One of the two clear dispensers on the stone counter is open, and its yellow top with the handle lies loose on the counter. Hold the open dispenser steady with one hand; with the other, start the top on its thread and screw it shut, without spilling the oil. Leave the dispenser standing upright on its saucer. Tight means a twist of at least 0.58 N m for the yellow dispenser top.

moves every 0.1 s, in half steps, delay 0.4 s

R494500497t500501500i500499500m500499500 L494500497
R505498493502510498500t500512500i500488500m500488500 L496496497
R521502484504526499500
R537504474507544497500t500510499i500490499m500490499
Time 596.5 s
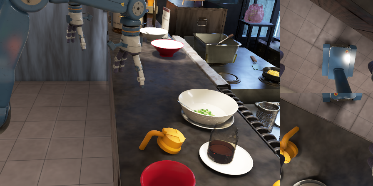C526 R501594472500600500442500581126t500425646i512574647m488574647e431520422 L435594563500600500558500419126t500575645i512426647m488426647e365520513

R553508467509558498500t500502500i500501500m500501500
R560510462511566498500t500507502i500494501m500494501
R562508461513572496500t500499500i500497500m500497500
R560508460513572498500t500501499
R560508460514574499500t500501499i500501499m500501499
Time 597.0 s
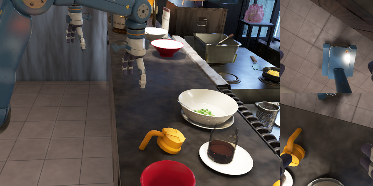C526 R509595468501600504468496595107t500438646i512561647m488561647e437521416 L435594563500600500558500419126t500575645i512426647m488426647e365520513

R558510460514574501500t500514501i500490501m500490501
R558510460516574501500t500501500i500499500m500499500
R556508462518572501500t500508501i500492501m500492501
R554508461518570503500t500494499i500504499m500504499
R554508461517572505500i500504499m500504499
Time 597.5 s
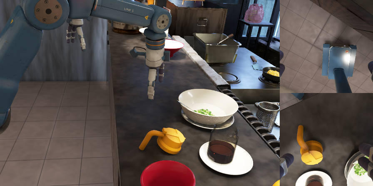C526 R527598458508599514535484592097t500443646i512557647m488557647e449526405 L435594563500600500558500419126t500575645i512426647m488426647e365520513

R554508461519572506500
R552510461521572506500
R550510460523570506500
R550508460525570507500
R548508460525570509500
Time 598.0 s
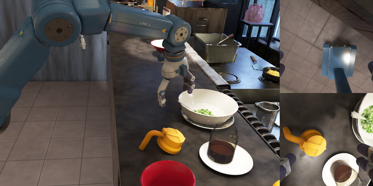C526 R543601449516596523585475546098t500441646i512557647m488557647e457533397 L435594563500600500558500419126t500575645i512426647m488426647e365520513

R546508462525568509500
R545510464527568509500
R545508464529566509500
R539508465527562509500
R532506469523552508500
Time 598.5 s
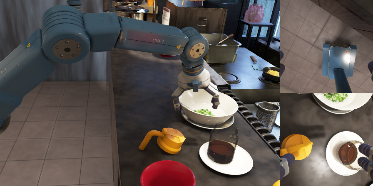C526 R559604440526591532596480479100t500441646i512558646m488558646e463540391 L435594563500600500558500419126t500575645i512426647m488426647e365520513

R521504475519538508500
R507502483511524504500
R498500489
hold
hold
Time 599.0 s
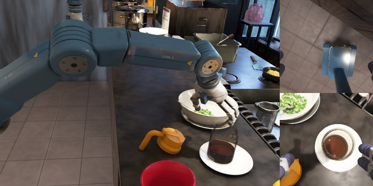C526 R571606434535586537573499432100t500441646i512558646m488558646e468546388 L435594563500600500558500419126t500575645i512426647m488426647e365520513

hold
R491498492
hold
R490496490
hold
R489498492
hold
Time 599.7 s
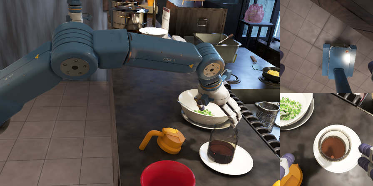C526 R572606433537585537571500429100t500441646i512558646m488558646e468546388 L435594563500600500558500419126t500575645i512426647m488426647e365520513

hold
R508516489t500501500
R525536488
R529556495500502500500
R526570503
R515566505500502498500
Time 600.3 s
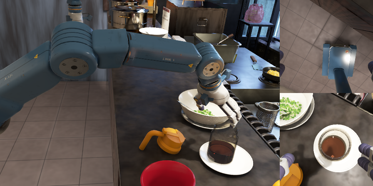C526 R572606433537585537571500429100t500441646i512558646m488558646e469547388 L435594563500600500558500419126t500575645i512426647m488426647e365520513

R505554505
R498540502
R492524499
R491510494
hold
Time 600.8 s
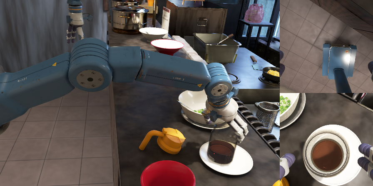C526 R581622435537585537571500429099t500442646i512558646m488558646e476558396 L435594563500600500558500419126t500575645i512426647m488426647e365520513

hold
hold
Rt500505500i500495500m500495500
hold
Ri500495500m500495500
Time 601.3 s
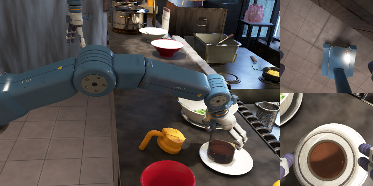C526 R582627436537585537571500429099t500442646i512558646m488558646e477560397 L435594563500600500558500419126t500575645i512426647m488426647e365520513

Rt500502500i500495500m500495500
Ri500495500m500495500
Rt500502500i500495500m500495500
Rt500503500i500495500m500495500
Rt500504500i500495500m500499500
Rt500499500i500495500
Rt500507500i500495500m500494500
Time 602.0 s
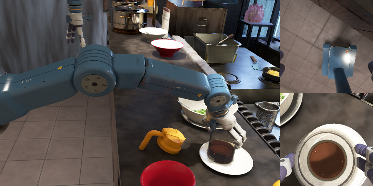C526 R582627436537585537571500429086t500447646i512550646m488550646e477560397 L435594563500600500558500419126t500575645i512426647m488426647e365520513

Rt500522498i500484499m500482499
Rt500536495i500475497m500473497
Rt500538493i500472496m500471496
Rt500540492i500470495m500469495
hold
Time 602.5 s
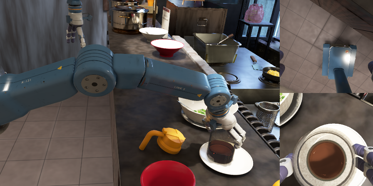C526 R582627436537585537571500429082t500448645i512546646m488548646e477560397 L435594563500600500558500419126t500575645i512426647m488426647e365520513

Rt500539492i500469495
hold
R489496492 L499498496498502498500t500495500i500506500m500506500
R487484492 L511504484491512494500t500490501i500506501m500506501
R487468492 L526510470482524488500t500490503i500507502m500507502
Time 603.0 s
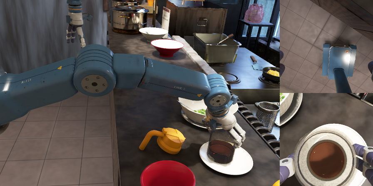C526 R582627436537585537571500429079t500450645i512545646m488547646e477560397 L435594563500600500558500419126t500575645i512426647m488426647e365520513

R487450494 L541514457473536479500t500498500i500503500m500503500
R480436496 L553516445467544471500t500500499i500503499m500503499
R464426510500500500500 L558520440464548465500
R449424525500498500500 L563524434463548459500t500498499i500503499m500503499
R436428537 L565524433464546455500t500497500i500503500m500503500
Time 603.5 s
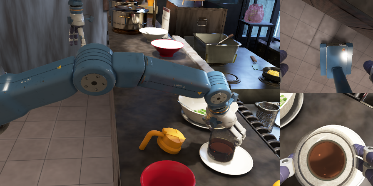C526 R582623436537585537570500429079t500450645i512545646m488547646e477558397 L440595559505599490547489413116t500566647i512433648m488433648e368522515

R430436540500500500500 L567524433466544451500t500497500i500502500m500502500
R425444541500500500500 L570526430467540447500t500485502i500512502m500512502
R421452544 L573528426468536443500t500499500i500501500m500501500
R419462544 L573526426469530439500t500493501i500507501m500507501
R416468547 L573528424469526435500t500506498i500495499m500495499
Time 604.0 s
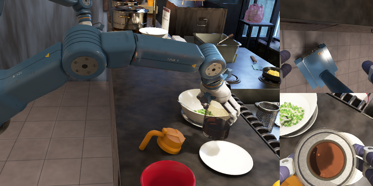C526 R572605444537585538572500430079t500450645i512545646m488547646e467544395 L458601541525584453496452412110t500564646i512437647m488437647e377528521

R414478549500504502500 L573528424472518432500
R414484549 L571528424476512430500
R413490551500504500500 L570528421479508429500
R415496553500506500500 L568528419481502427500t500501500
R417500554502508500500 L560526428484496432500
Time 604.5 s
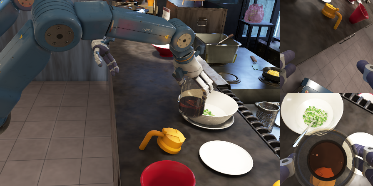C526 R551594458537585538572499430079t500450645i512545646m488547646e452529395 L480608521543547423443448436100t500559646i512442647m488442647e393542523

R414504557502510500500 L555524433487492437500
R414506559502512502500 L541516445491490450500
R416510560502512502500 L524510458492490464500
R426516559502510500500 L508502477495492481500
R434520557500506500500
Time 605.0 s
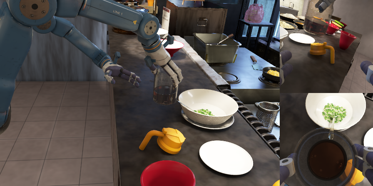C526 R529593474540585535567499426078t500450645i512545646m488547646e435519406 L500615503556502417418484445107t500563645i512439647m488439647e409563517

R452520550
R468518539
R479512527
R483506515
R487500506
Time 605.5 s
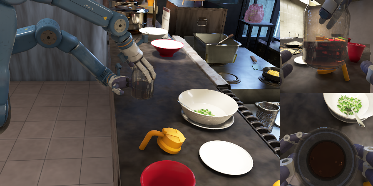C526 R510598489543585530559499419078t500450645i512545646m488547646e417518427 L505617496560486421420500440108t500563645i512438647m488438647e413569514

R490496500502498500500
hold
hold
R496498499
hold
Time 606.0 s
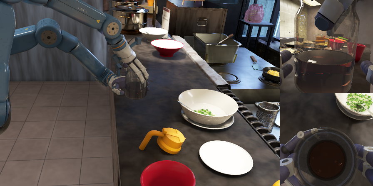C526 R507601495543585531559499420078t500451645i512545646m488547646e415519432 L506617496560486421420500440108t500563645i512438647m488438647e413569514

L493496493
L491494492
L491494492500502498500
hold
L495496495
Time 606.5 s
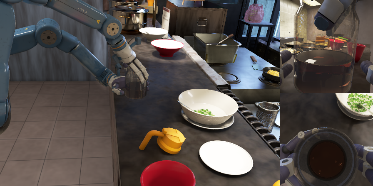C526 R507602495542585531560500420078t500451645i512545646m488547646e415519431 L506617496560486421420500440108t500563645i512438647m488438647e413569514

hold
Lt500494500i500504500m500504500
hold
Li500504500m500504500
Lt500498500i500504500m500504500
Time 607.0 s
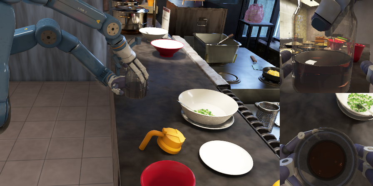C526 R507601495542585531560500420078t500451645i512545646m488547646e415519431 L505617496559486421420501440108t500563645i512438647m488438647e412569514

Li500504500m500504500
Lt500503500i500504500m500504500
Li500505500m500505500
Li500505500m500500499
Lt500495500i500502500m500502500
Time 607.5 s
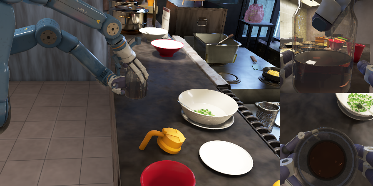C526 R507601495542585531560500420078t500451645i512545646m488547646e415519431 L505617496559486421420500440097t500557645i512444647m488444647e412569514

Lt500483501i500510501m500511501
Lt500470499i500521500m500521500
Lt500464495i500528498m500528498
Li500527498m500527498
Lt500467493i500531496m500530496
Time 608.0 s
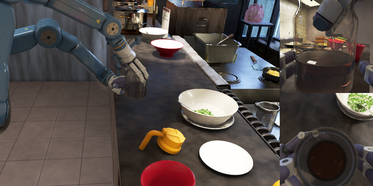C526 R507601495542585531560500420079t500450645i512545646m488547646e415519431 L505617496559486421420500440093t500557646i512447647m488446646e413569514

hold
hold
hold
Rt500530496i500477497m500476498
Rt500510500i500492500m500492500
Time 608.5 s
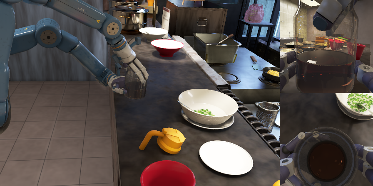C526 R507601495542585531560500420078t500450645i512545646m488547646e415519431 L505617496559486421420500440080t500547646i512450647m488450647e413569514

Rt500499500i500501500m500501500
Rt500497500i500503500m500503500
R494498499t500496500i500505500m500505500
Rt500490500i500513500m500511500
Rt500492500i500510500m500510500
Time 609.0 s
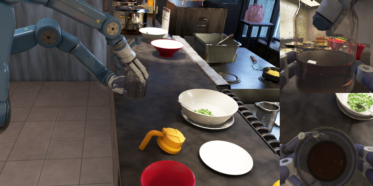C526 R507601495542585531560500420080t500449645i512546647m488548646e415519431 L505617496559486421420500440080t500547646i512450647m488450647e413569514

Rt500496500m500505500
Ri500501500
Rt500501500
hold
hold
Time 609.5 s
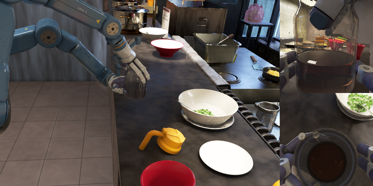C526 R507601495542585531560500420101t500440645i512558647m488559646e415519431 L505617496559486421420500440080t500548645i512450647m488451647e413569514

R494494499
R494482497
R494464497502502502500
R494438497
R497420495504502503500
R514432480517518517500
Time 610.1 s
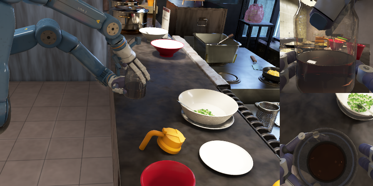C526 R507601495542585531560500420100t500441645i512558647m488558646e415519431 L505617496559486421420500440080t500548645i512450647m488451647e413569514

R534460461532536536500
R556494439534540549500
R568518421525534549500
R569538411513518541500
R566550409501500529500
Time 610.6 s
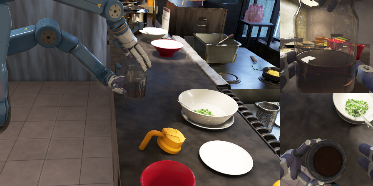C526 R509585493537586535551513415100t500441645i512558647m488558646e421517419 L505617496559486421420501440080t500548645i512450647m488451647e413569514

R560556409493484517500
R553560410488470508500
R554568408487456502500
R551568410488448498500
R547568411489444494500
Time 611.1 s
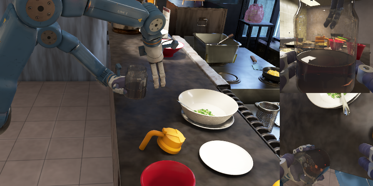C526 R527594472510589544525540412100t500441645i512558647m488558646e450527400 L505617496559486421420500440080t500548645i512450647m488451647e413569514

R537562419489446492500
R524548437493456495500
R515532454495468495500
R503516472497482495500
hold
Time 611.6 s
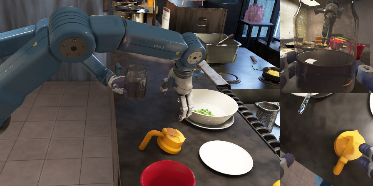C526 R543614446490594534565532431100t500441645i512558647m488558646e468545397 L505617496559486421420500440080t500548645i512450647m488451647e413569514

R491496494
hold
R491502494t500505500i500495500m500495500
R490518500
R487536506t500503500i500498500m500497500
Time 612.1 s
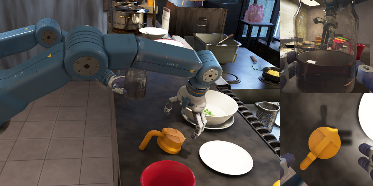C526 R546619440487594530576529441100t500441645i512558647m488558646e472550398 L505617496559486421420500440080t500548645i512450647m488451647e412569514

R482554511502502500500t500513501i500491501m500490501
R479560512t500501500i500497500m500496500
R482556511t500510500i500490500m500490500
R484544507t500495500i500503500m500504500
R487532504502502498500t500495500m500505500
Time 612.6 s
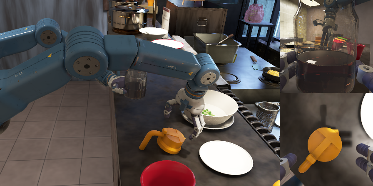C526 R545625442487595530576529441092t500445645i512554647m488554646e472551398 L505617496559486421420500440080t500548645i512450647m488451647e413569514

R488518500
R491508496500502500500i500503499
hold
hold
hold
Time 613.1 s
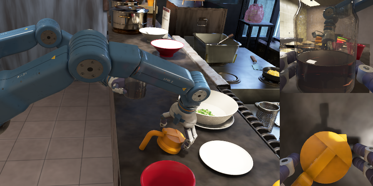C526 R542638446488594532575530441087t500447646i512551647m488552647e474552399 L505617496559486421420500440080t500548645i512450647m488451647e412569514

Rt500507500i500495500m500495500
hold
Ri500495500
Rt500501500i500495500m500495500
Ri500495500m500495500
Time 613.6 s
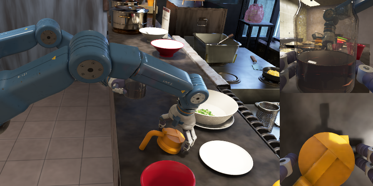C526 R542639447488594532575530441090t500446646i512553646m488553647e474553400 L505617496559486421420500440080t500548645i512450647m488451647e412569514

Rt500496500i500495500m500495500
Ri500495500m500495500
Ri500495500m500495500
Ri500495500m500495500
Ri500495500m500495500
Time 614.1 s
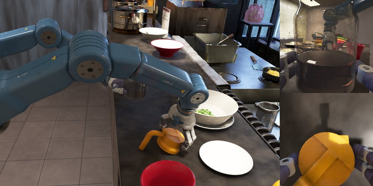C526 R542639447488594532575530441077t500451646i512545646m488545647e474553400 L505617496559486421420500440080t500548645i512450647m488451647e413569514

Ri500495500m500495500
Ri500495500m500495500
Rt500503500i500499500m500499500
Rt500518499i500491499m500491499
Rt500532496i500482496m500481496
Rt500541492i500472493m500472493
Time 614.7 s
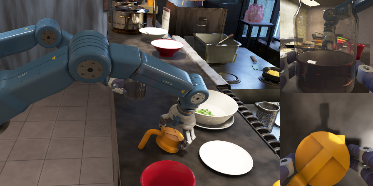C526 R542639447488594532575530441073t500447646i512537647m488537647e474553400 L505617496559486421420500440080t500548645i512450647m488451647e412569514

Rt500538492
Rt500539491i500471492m500470492
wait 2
R494476491
R493450493
R485424503502498498500
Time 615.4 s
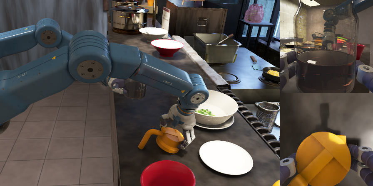C526 R542639447488594532575530441068t500452645i512537646m488538647e474553400 L505617496559486421420500440080t500548645i512450647m488451647e412569514

R474406518505492497500
R465394534509486496500
R459392545511482494500
R456394549512480492500
R454398550514478490500
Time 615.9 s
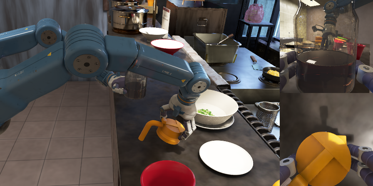C526 R540624449488594533577530444068t500452645i512537646m488538647e470547399 L505617496559486421420500440080t500548645i512450647m488451647e413569514

R452400552514478488500
R451402554515478486500
R449404558515478486500
R446406563515478485500
R442418569515476483500
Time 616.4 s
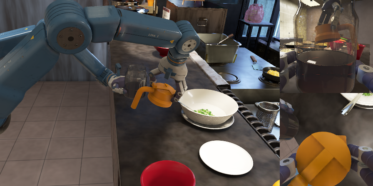C526 R530596464489590541589527464068t500452645i512537646m488538647e458534402 L505617496559486421420500440080t500548645i512450647m488451647e413569514

R437436574513476482500
R440478572510480488500
R447518565506484491500
R471540535
R493542505
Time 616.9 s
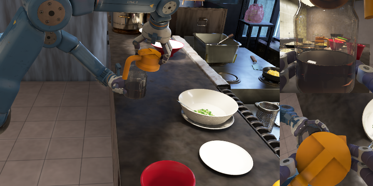C526 R516573483493586550598515488068t500452645i512537646m488538647e445525410 L505617496559486421420500440080t500548645i512450647m488451647e413569514

R502526490
R500508490
R495500495502500500500
hold
hold
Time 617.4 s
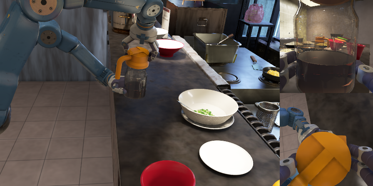C526 R510581492492585552599512495068t500452645i512537646m488538647e441523414 L505617496559486421420500440080t500548645i512450647m488451647e413569514

R497504495498496500500
R497510493498488502500
R496510497500480500500
R493506503503476496500
R488502508503470494500
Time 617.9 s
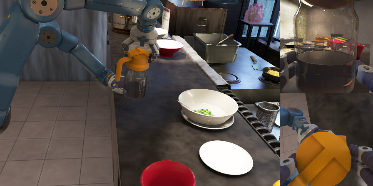C526 R510582492491585552599512497068t500452645i512537646m488538647e442523414 L505617496559486421420500440080t500548645i512450647m488451647e412569514

R486500510501464494500
R486504508499462492500
R489506506496464489500
R491508504488464486500
R491508504485468485500
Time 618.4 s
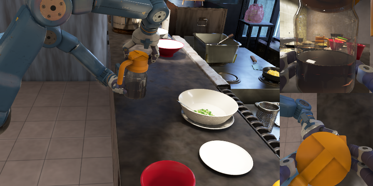C526 R508584494481585549597509523068t500452645i512537646m488538647e446527419 L505617496559486421420500440080t500548645i512450647m488451647e412569514

R492506501486478489500
R493504497489490492500
R495502493495496495500
hold
hold
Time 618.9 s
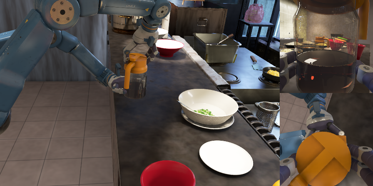C526 R508586496478592533587502550068t500452645i512537646m488538647e448531428 L505617496559486421420501440080t500548645i512450647m488451647e413569514

hold
R493506497
R493514497500502500500
R493510495500512500500 Lt500466494i500528496
R493504495500524500500
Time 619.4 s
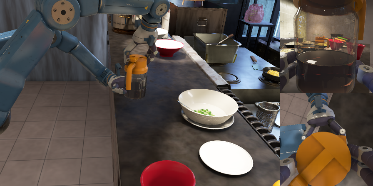C526 R508587495479593531586502552068t500452645i512537646m488538647e448531429 L505617496559486421420501440080t500548645i512451647m488451647e413569514

R493502495500538498500
R493502495500548498500
R493502495500548498500
R493504495500540498500
R495504495500524498500
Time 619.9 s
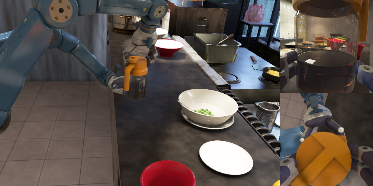C526 R508588495484593533593502537068t500452645i512537646m488538647e445528427 L505618496559486420420501441080t500548645i512451647m488451647e413570514

hold
hold
R494504497
Rt500529496i500477495m500476495
R494502497t500510500i500492499m500492499
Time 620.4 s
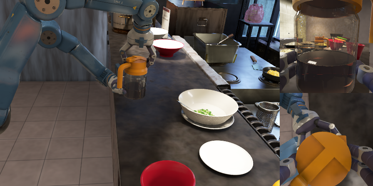C526 R508588495495593536600502509068t500452645i512537646m488538647e440525424 L505617496559486420420501441080t500548645i512451647m488451647e413570514

R494500497t500499500i500501500m500501500
R494500497t500497500i500503500m500503500
R495496495t500496500i500505500m500505500
R496482489500502500500t500485500i500520500m500520500
R495462483500498500500t500489500i500522499m500522499
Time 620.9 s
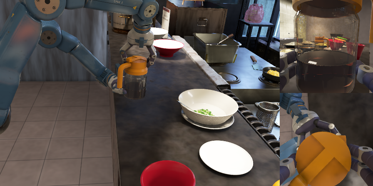C526 R508588495495593536600502509071t500451645i512538646m488539647e440525424 L505617496559486420420501440080t500548645i512451647m488451647e413569514

R491448482495478493500t500496500i500515499m500513499
R485444485492454486500i500503499m500502499
R485460495490430480500i500498500m500498500
R487478502489414473500
R491492502489408473500
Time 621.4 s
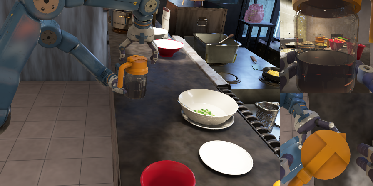C526 R508581493494594535599500516104t500439645i512559646m488560646e439524423 L505617496559486421420501440080t500548645i512451647m488451647e412569514

R491498502488408477500
R491500502488406479500
R491502502489406482500
R491504502489404484500
R491510502488404486500
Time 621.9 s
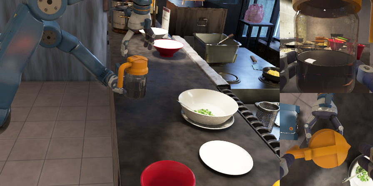C526 R506575493494598520558487580100t500441645i512558646m488558646e440527430 L505617496559486421420500440080t500548645i512451647m488451647e412569514

R492516501488408490500
R492522501487412492500
R492538501489432494500
R492550499494462497500
R493544495498484500500
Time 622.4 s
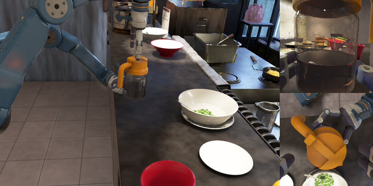C526 R506577494498600505473495596100t500441645i512558646m488558646e441531438 L505617496559486421420500440080t500548645i512451647m488451647e412569514

R493528495
R493514495
hold
hold
Rt500504500i500494500m500494500
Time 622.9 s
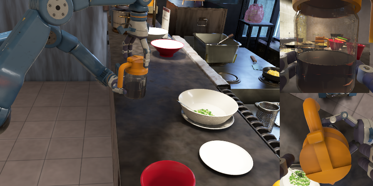C526 R506587495499600499441501581100t500441645i512558646m488558646e440532440 L505617496559486421420500440080t500548645i512451647m488451647e412569514

hold
Ri500494500m500494500
Rt500503500i500494500m500494500
Ri500494500m500494500
Rt500503500i500494500m500494500
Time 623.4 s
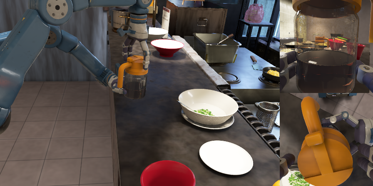C526 R506588495500600499442501581093t500444645i512554646m488554646e440532440 L505617496559486421420500440080t500548645i512451647m488451647e413569514

Rt500504500i500494500m500494500
Rt500504500i500494500m500495500
Rt500505500i500494500m500495500
Rt500505500i500495500m500495500
Rt500505500i500495500m500495500
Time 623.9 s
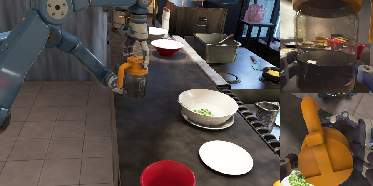C526 R506588495500600499442501581081t500448645i512546646m488545646e440532440 L505617496559486421420500440080t500548645i512451647m488451647e413569514

Rt500499500i500495500m500500501
Rt500513500i500491500m500491500
Rt500527496i500481497m500480497
Rt500538491i500473494m500472493
Rt500537492
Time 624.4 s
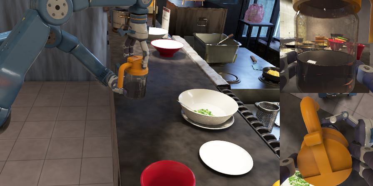C526 R506588495500600499442501581072t500452645i512540646m488541647e440532440 L505617496559486421420500440080t500548645i512451647m488451647e413569514

Rt500538491i500471493m500469493
Rt500537491
hold
R493500495500502498500
R489502496501512494500
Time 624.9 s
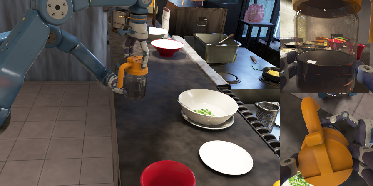C526 R506588495500600499442501581067t500455645i512539646m488540647e440532440 L505617496559486420420500440080t500548645i512451647m488451647e413569514

R487504495502524490500
R486504497501540492500
R490502498501556496500
R494502499500572498500
R496504499500584500500
R496504499500588500500
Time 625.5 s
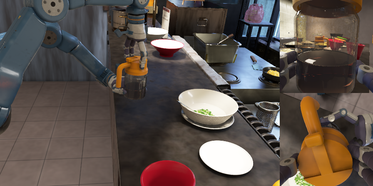C526 R505588495505600499457502590067t500455645i512538646m488540647e436530440 L505617496559486420420501441080t500548645i512451646m488451647e413569514

R494504499500590500500
R492504499500592498500
R493504497500592498500
R495506495500590500500
R495508493500592500500
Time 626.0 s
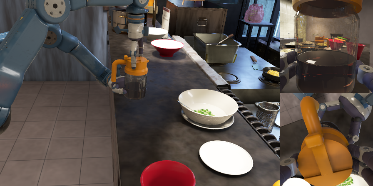C526 R506588496503600495531503595067t500455645i512538646m488540647e438532442 L505617496559486420420501440080t500548645i512451646m488451647e413569514

R495510493500592500500
R493510493498590500500
R494510491498590500500
R494510489498592500500
R494510489498592500500
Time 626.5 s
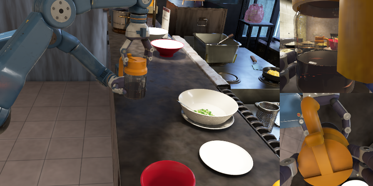C526 R506589497499600494592504539067t500455645i512539646m488540647e442535444 L505618496559486420420501441080t500548645i512451646m488451647e413569514

R492510488498592500500
R492510488498590500500
R492510488498592500500
R490510488500590500500
R490510488500592500500
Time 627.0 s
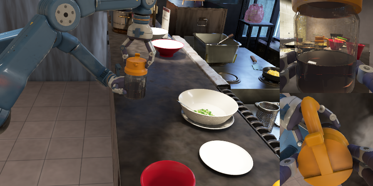C526 R507589496495600495590502457067t500455645i512538646m488540647e444537443 L505618496559486420420501441080t500548645i512451646m488451647e413569514

R492506488500590500500
R494504491500582500500
R493504493500566500500
R491504494500548498500
R491504494500526498500
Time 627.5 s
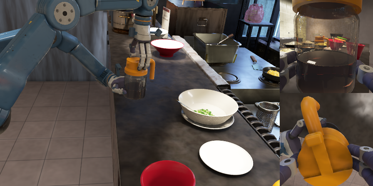C526 R508589495494600500528501404067t500455645i512538646m488540647e444535441 L505617496559486420420501441080t500548645i512451646m488451647e413569514

hold
hold
hold
R494504497502520500500
R493504495502538500500
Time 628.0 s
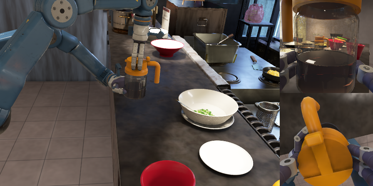C526 R508589495495600501492501400067t500455645i512538646m488540647e443534439 L505617496559486420419501441080t500548645i512451646m488451647e413569514

R491504494500540500500
R491502494500536498500
R493504497502524498500
R494504497
hold
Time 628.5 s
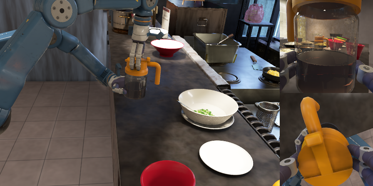C526 R508589495495600502471500404067t500455645i512538646m488540647e443533439 L505617496558486420419500442080t500548645i512451646m488451647e413570514

hold
R493504495502516500500
R493504495502526498500
R493504497502522498500
hold
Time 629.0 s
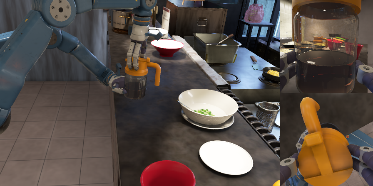C526 R508589495496600502465501406067t500455645i512538646m488540647e442533439 L505617496557486419418500442080t500547645i512451646m488451647e413570515

hold
R494504497
Rt500529495i500478496m500476496
R493502495502504498500t500510499i500492499m500492499
R493500495502502498500t500499500i500501500m500501500
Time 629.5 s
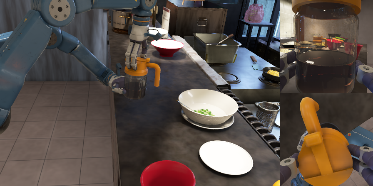C526 R507589494496600502456500410067t500455645i512538646m488540647e442532439 L505617496557486419418500443080t500547645i512450646m488451647e413570515

R493500497500502500500t500497500i500503500m500503500
R493500497502504502500t500495500i500504500m500504500
R493502493513514519500t500485500i500519500m500517500
R494504491526528537500i500520500m500515500
R496504487535536551500t500494500i500512500m500510500
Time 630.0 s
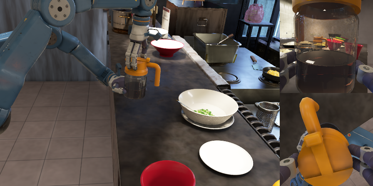C526 R507589494496600502457500410072t500452645i512540646m488543646e442533439 L505617496558486419419501442080t500547645i512450646m488451647e413570515

R497502485538538556500i500503500
R496500487535534551500i500499500
R493500493527526540500
R491500496514516523500
R489500496
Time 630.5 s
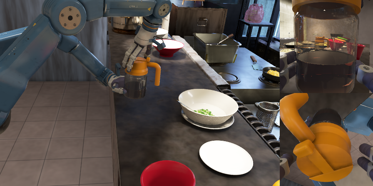C526 R507589494467589530436502423100t500441645i512558647m488558647e454536430 L505617496559486421420500440080t500547645i512450646m488451647e412569514

hold
hold
hold
hold
Rt500505501i500495500m500496500
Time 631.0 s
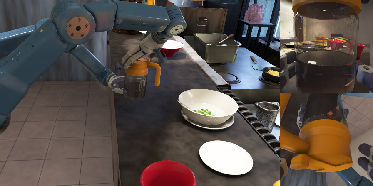C526 R507588495455577546427498432099t500441645i512558646m488558647e458538424 L505617496559486421420500440080t500547645i512450646m488451647e412569514

hold
Rt500504500i500495500m500496500
Rt500502500i500495500m500496500
Ri500495500m500496500
Rt500497500i500495500m500495500
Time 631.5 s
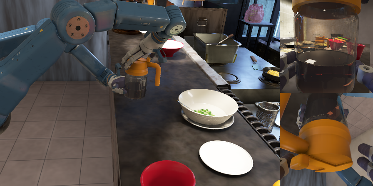C526 R507588494455577545427498432093t500444646i512554646m488555647e458538424 L505617496559486421420500440080t500547645i512450646m488451647e412569514

Ri500495500m500495500
Ri500495500m500495500
Ri500495500m500495500
Ri500495500m500495500
Ri500495500m500495500
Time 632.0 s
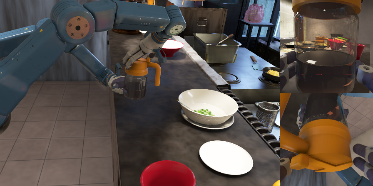C526 R507588494456577545427498432087t500444646i512548646m488549647e458538424 L505617496559486421420500440080t500547645i512450646m488451647e413569514

Ri500499500m500495500
Rm500495500
Rm500495500
Rt500505500i500499500m500499500
Rt500515500i500493500m500494499
Rt500527498i500483498m500484497
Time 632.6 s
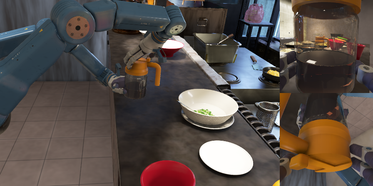C526 R507588494456577545427498432082t500443646i512543646m488541647e458538424 L505617496559486421420500440080t500547645i512450646m488451647e412569514

Rt500536494i500474496m500475495
Rt500535493i500472495m500473494
Rt500537491i500469493m500470493
hold
hold
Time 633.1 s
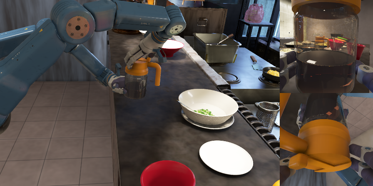C526 R507588494456577545427498432070t500453646i512541646m488539646e458538424 L505617496559486421420500440080t500547645i512450646m488451647e412569514

Rm500470493
Lt500475498i500522498m500522498
L493494493t500491500i500508500m500507500
L491494492t500501500i500499500m500499500
Lt500503500i500497500m500497500
L493496497t500505500i500496500m500496500
R493500495500500500500 L481498513t500514500i500488500m500488500
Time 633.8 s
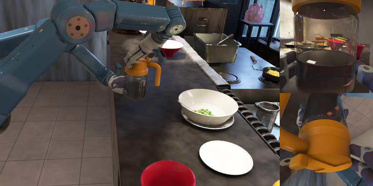C526 R507588494455577545427498432069t500454645i512540646m488538646e458538424 L505617496559486421420500440081t500548645i512450646m488450647e413569514

R493498493 L468502531t500512500
R501490482 L459506545t500507500i500495500m500495500
R505484464500496500500 L454508552i500501500
R483502438502472498500 L459506543m500502500
R456526419507446495500 L468504531
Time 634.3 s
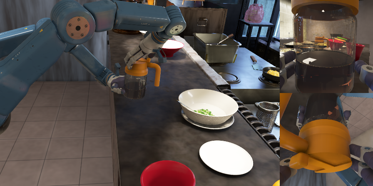C526 R508588494455577545427498432068t500454645i512540646m488538646e458538425 L503617498559486421420500440100t500558646i512441647m488441647e411568517

R440542409504436499500 L479500512
R430550408498432502500
R431550410496428501500
R440546416498426500500
R451538422498424500500
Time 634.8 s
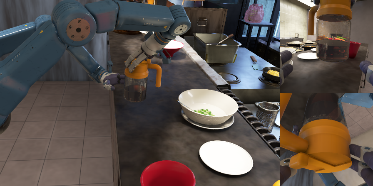C526 R505589481447577535448503415068t500454645i512540646m488538646e459537418 L494620511559486421420500440106t500562646i512439647m488439647e408567526

R461530426498422498500
R479518437498422498500
R493508448498422498500
R512500459498424500500
R527496464498422500500
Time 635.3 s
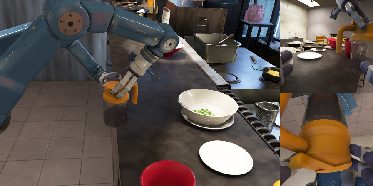C526 R489602458437578493514502401068t500454645i512540646m488538646e454532418 L494620511559486420420500440106t500562646i512439647m488439647e408567526

R548492470498424500500
R566490472498424500500
R582490477498424500500
R593490479498424500500
R603490483498424498500
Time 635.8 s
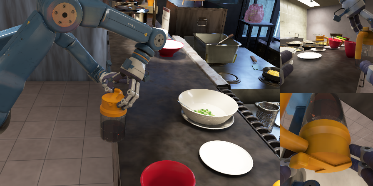C526 R493604445459578453576501435068t500454645i512540646m488538646e449531426 L494620511559486420420500440106t500562646i512439647m488439647e408567526

R606492485500426498500
R612492486500426498500
R612490486500428498500
R614490487500428498500
R616492487501428496500
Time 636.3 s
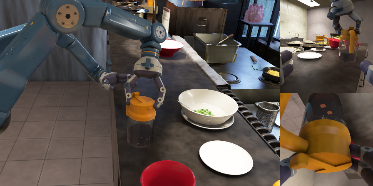C526 R520602440500577436600501501068t500454645i512540646m488538646e452534429 L494620511559486421420500440106t500562646i512439647m488439647e408567526

R616492487501428496500
R615494485500428498500
R609498482500428498500
R605506481500426498500
R591520480500432498500
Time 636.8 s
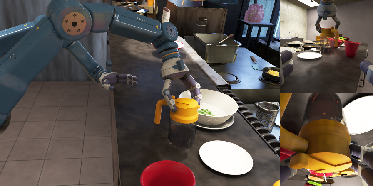C526 R553601438539577450577501563068t500454645i512540646m488538646e458537422 L494620511559486421420500440106t500562646i512439647m488439647e408567526

R565534480503448496500
R529546485503472496500
R498550491501496496500
R487536494500502498500
R489516492
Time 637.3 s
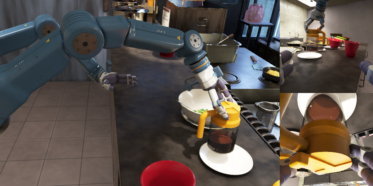C526 R583604436560578484524502597068t500454645i512540646m488538646e469546411 L494620511559486421420500440106t500562646i512439647m488439647e408567526

R492506490
hold
hold
hold
R493498493t500528496i500476496m500477496
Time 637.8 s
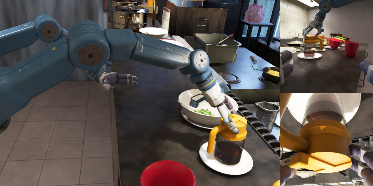C526 R586614436563577489516501599068t500454645i512540646m488538646e471549410 L494620511559486420420500440106t500562646i512439647m488439647e408567526

Rt500510499i500492499m500492499
R493496493t500499500i500501500m500501500
R489494494t500497500i500503500m500503500
R479482494500500498500t500496500i500505500m500505500
R468468496t500485500i500518500m500520500
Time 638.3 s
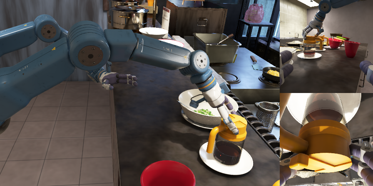C526 R586614436562577489516501599069t500453645i512541646m488539646e471549410 L494620511559486420420500440106t500562646i512439647m488439647e408567526

R456454496t500485500i500516500m500521499
R449446499t500493500i500510500m500513500
R454450497t500501500m500503500
R464464497m500498500
R478482496
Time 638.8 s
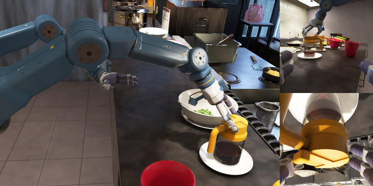C526 R583610436563577490515500599092t500443645i512552647m488552647e467544408 L494620511559486420420500440106t500562646i512439647m488439647e408567526

R489494494
hold
hold
hold
hold
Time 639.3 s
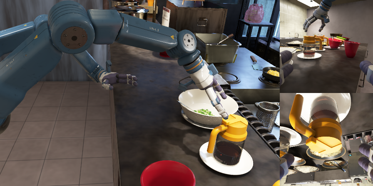C526 R575600438563577490516500599100t500441645i512558647m488558647e462537406 L494619511559486420420500440106t500562646i512439647m488439647e408567526

hold
hold
hold
hold
hold
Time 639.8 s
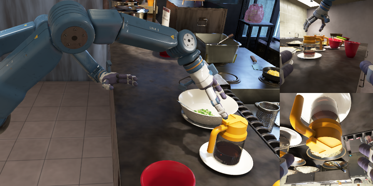C526 R575600438563577490516500599100t500441645i512558647m488558647e462537406 L494619511559486420420500440106t500562646i512439647m488439647e408567526

hold
hold
hold
hold
hold
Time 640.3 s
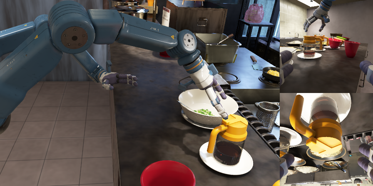C526 R575600438563577490516501599100t500441645i512558647m488558647e462537406 L494619511559486420420500440106t500562646i512439647m488439647e408567526

hold
hold
hold
hold
hold
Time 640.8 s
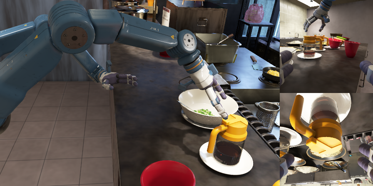C526 R575600438563577490516501599100t500441645i512558647m488558647e462537406 L494619511559486420420500440106t500562646i512439647m488439647e408567526

done
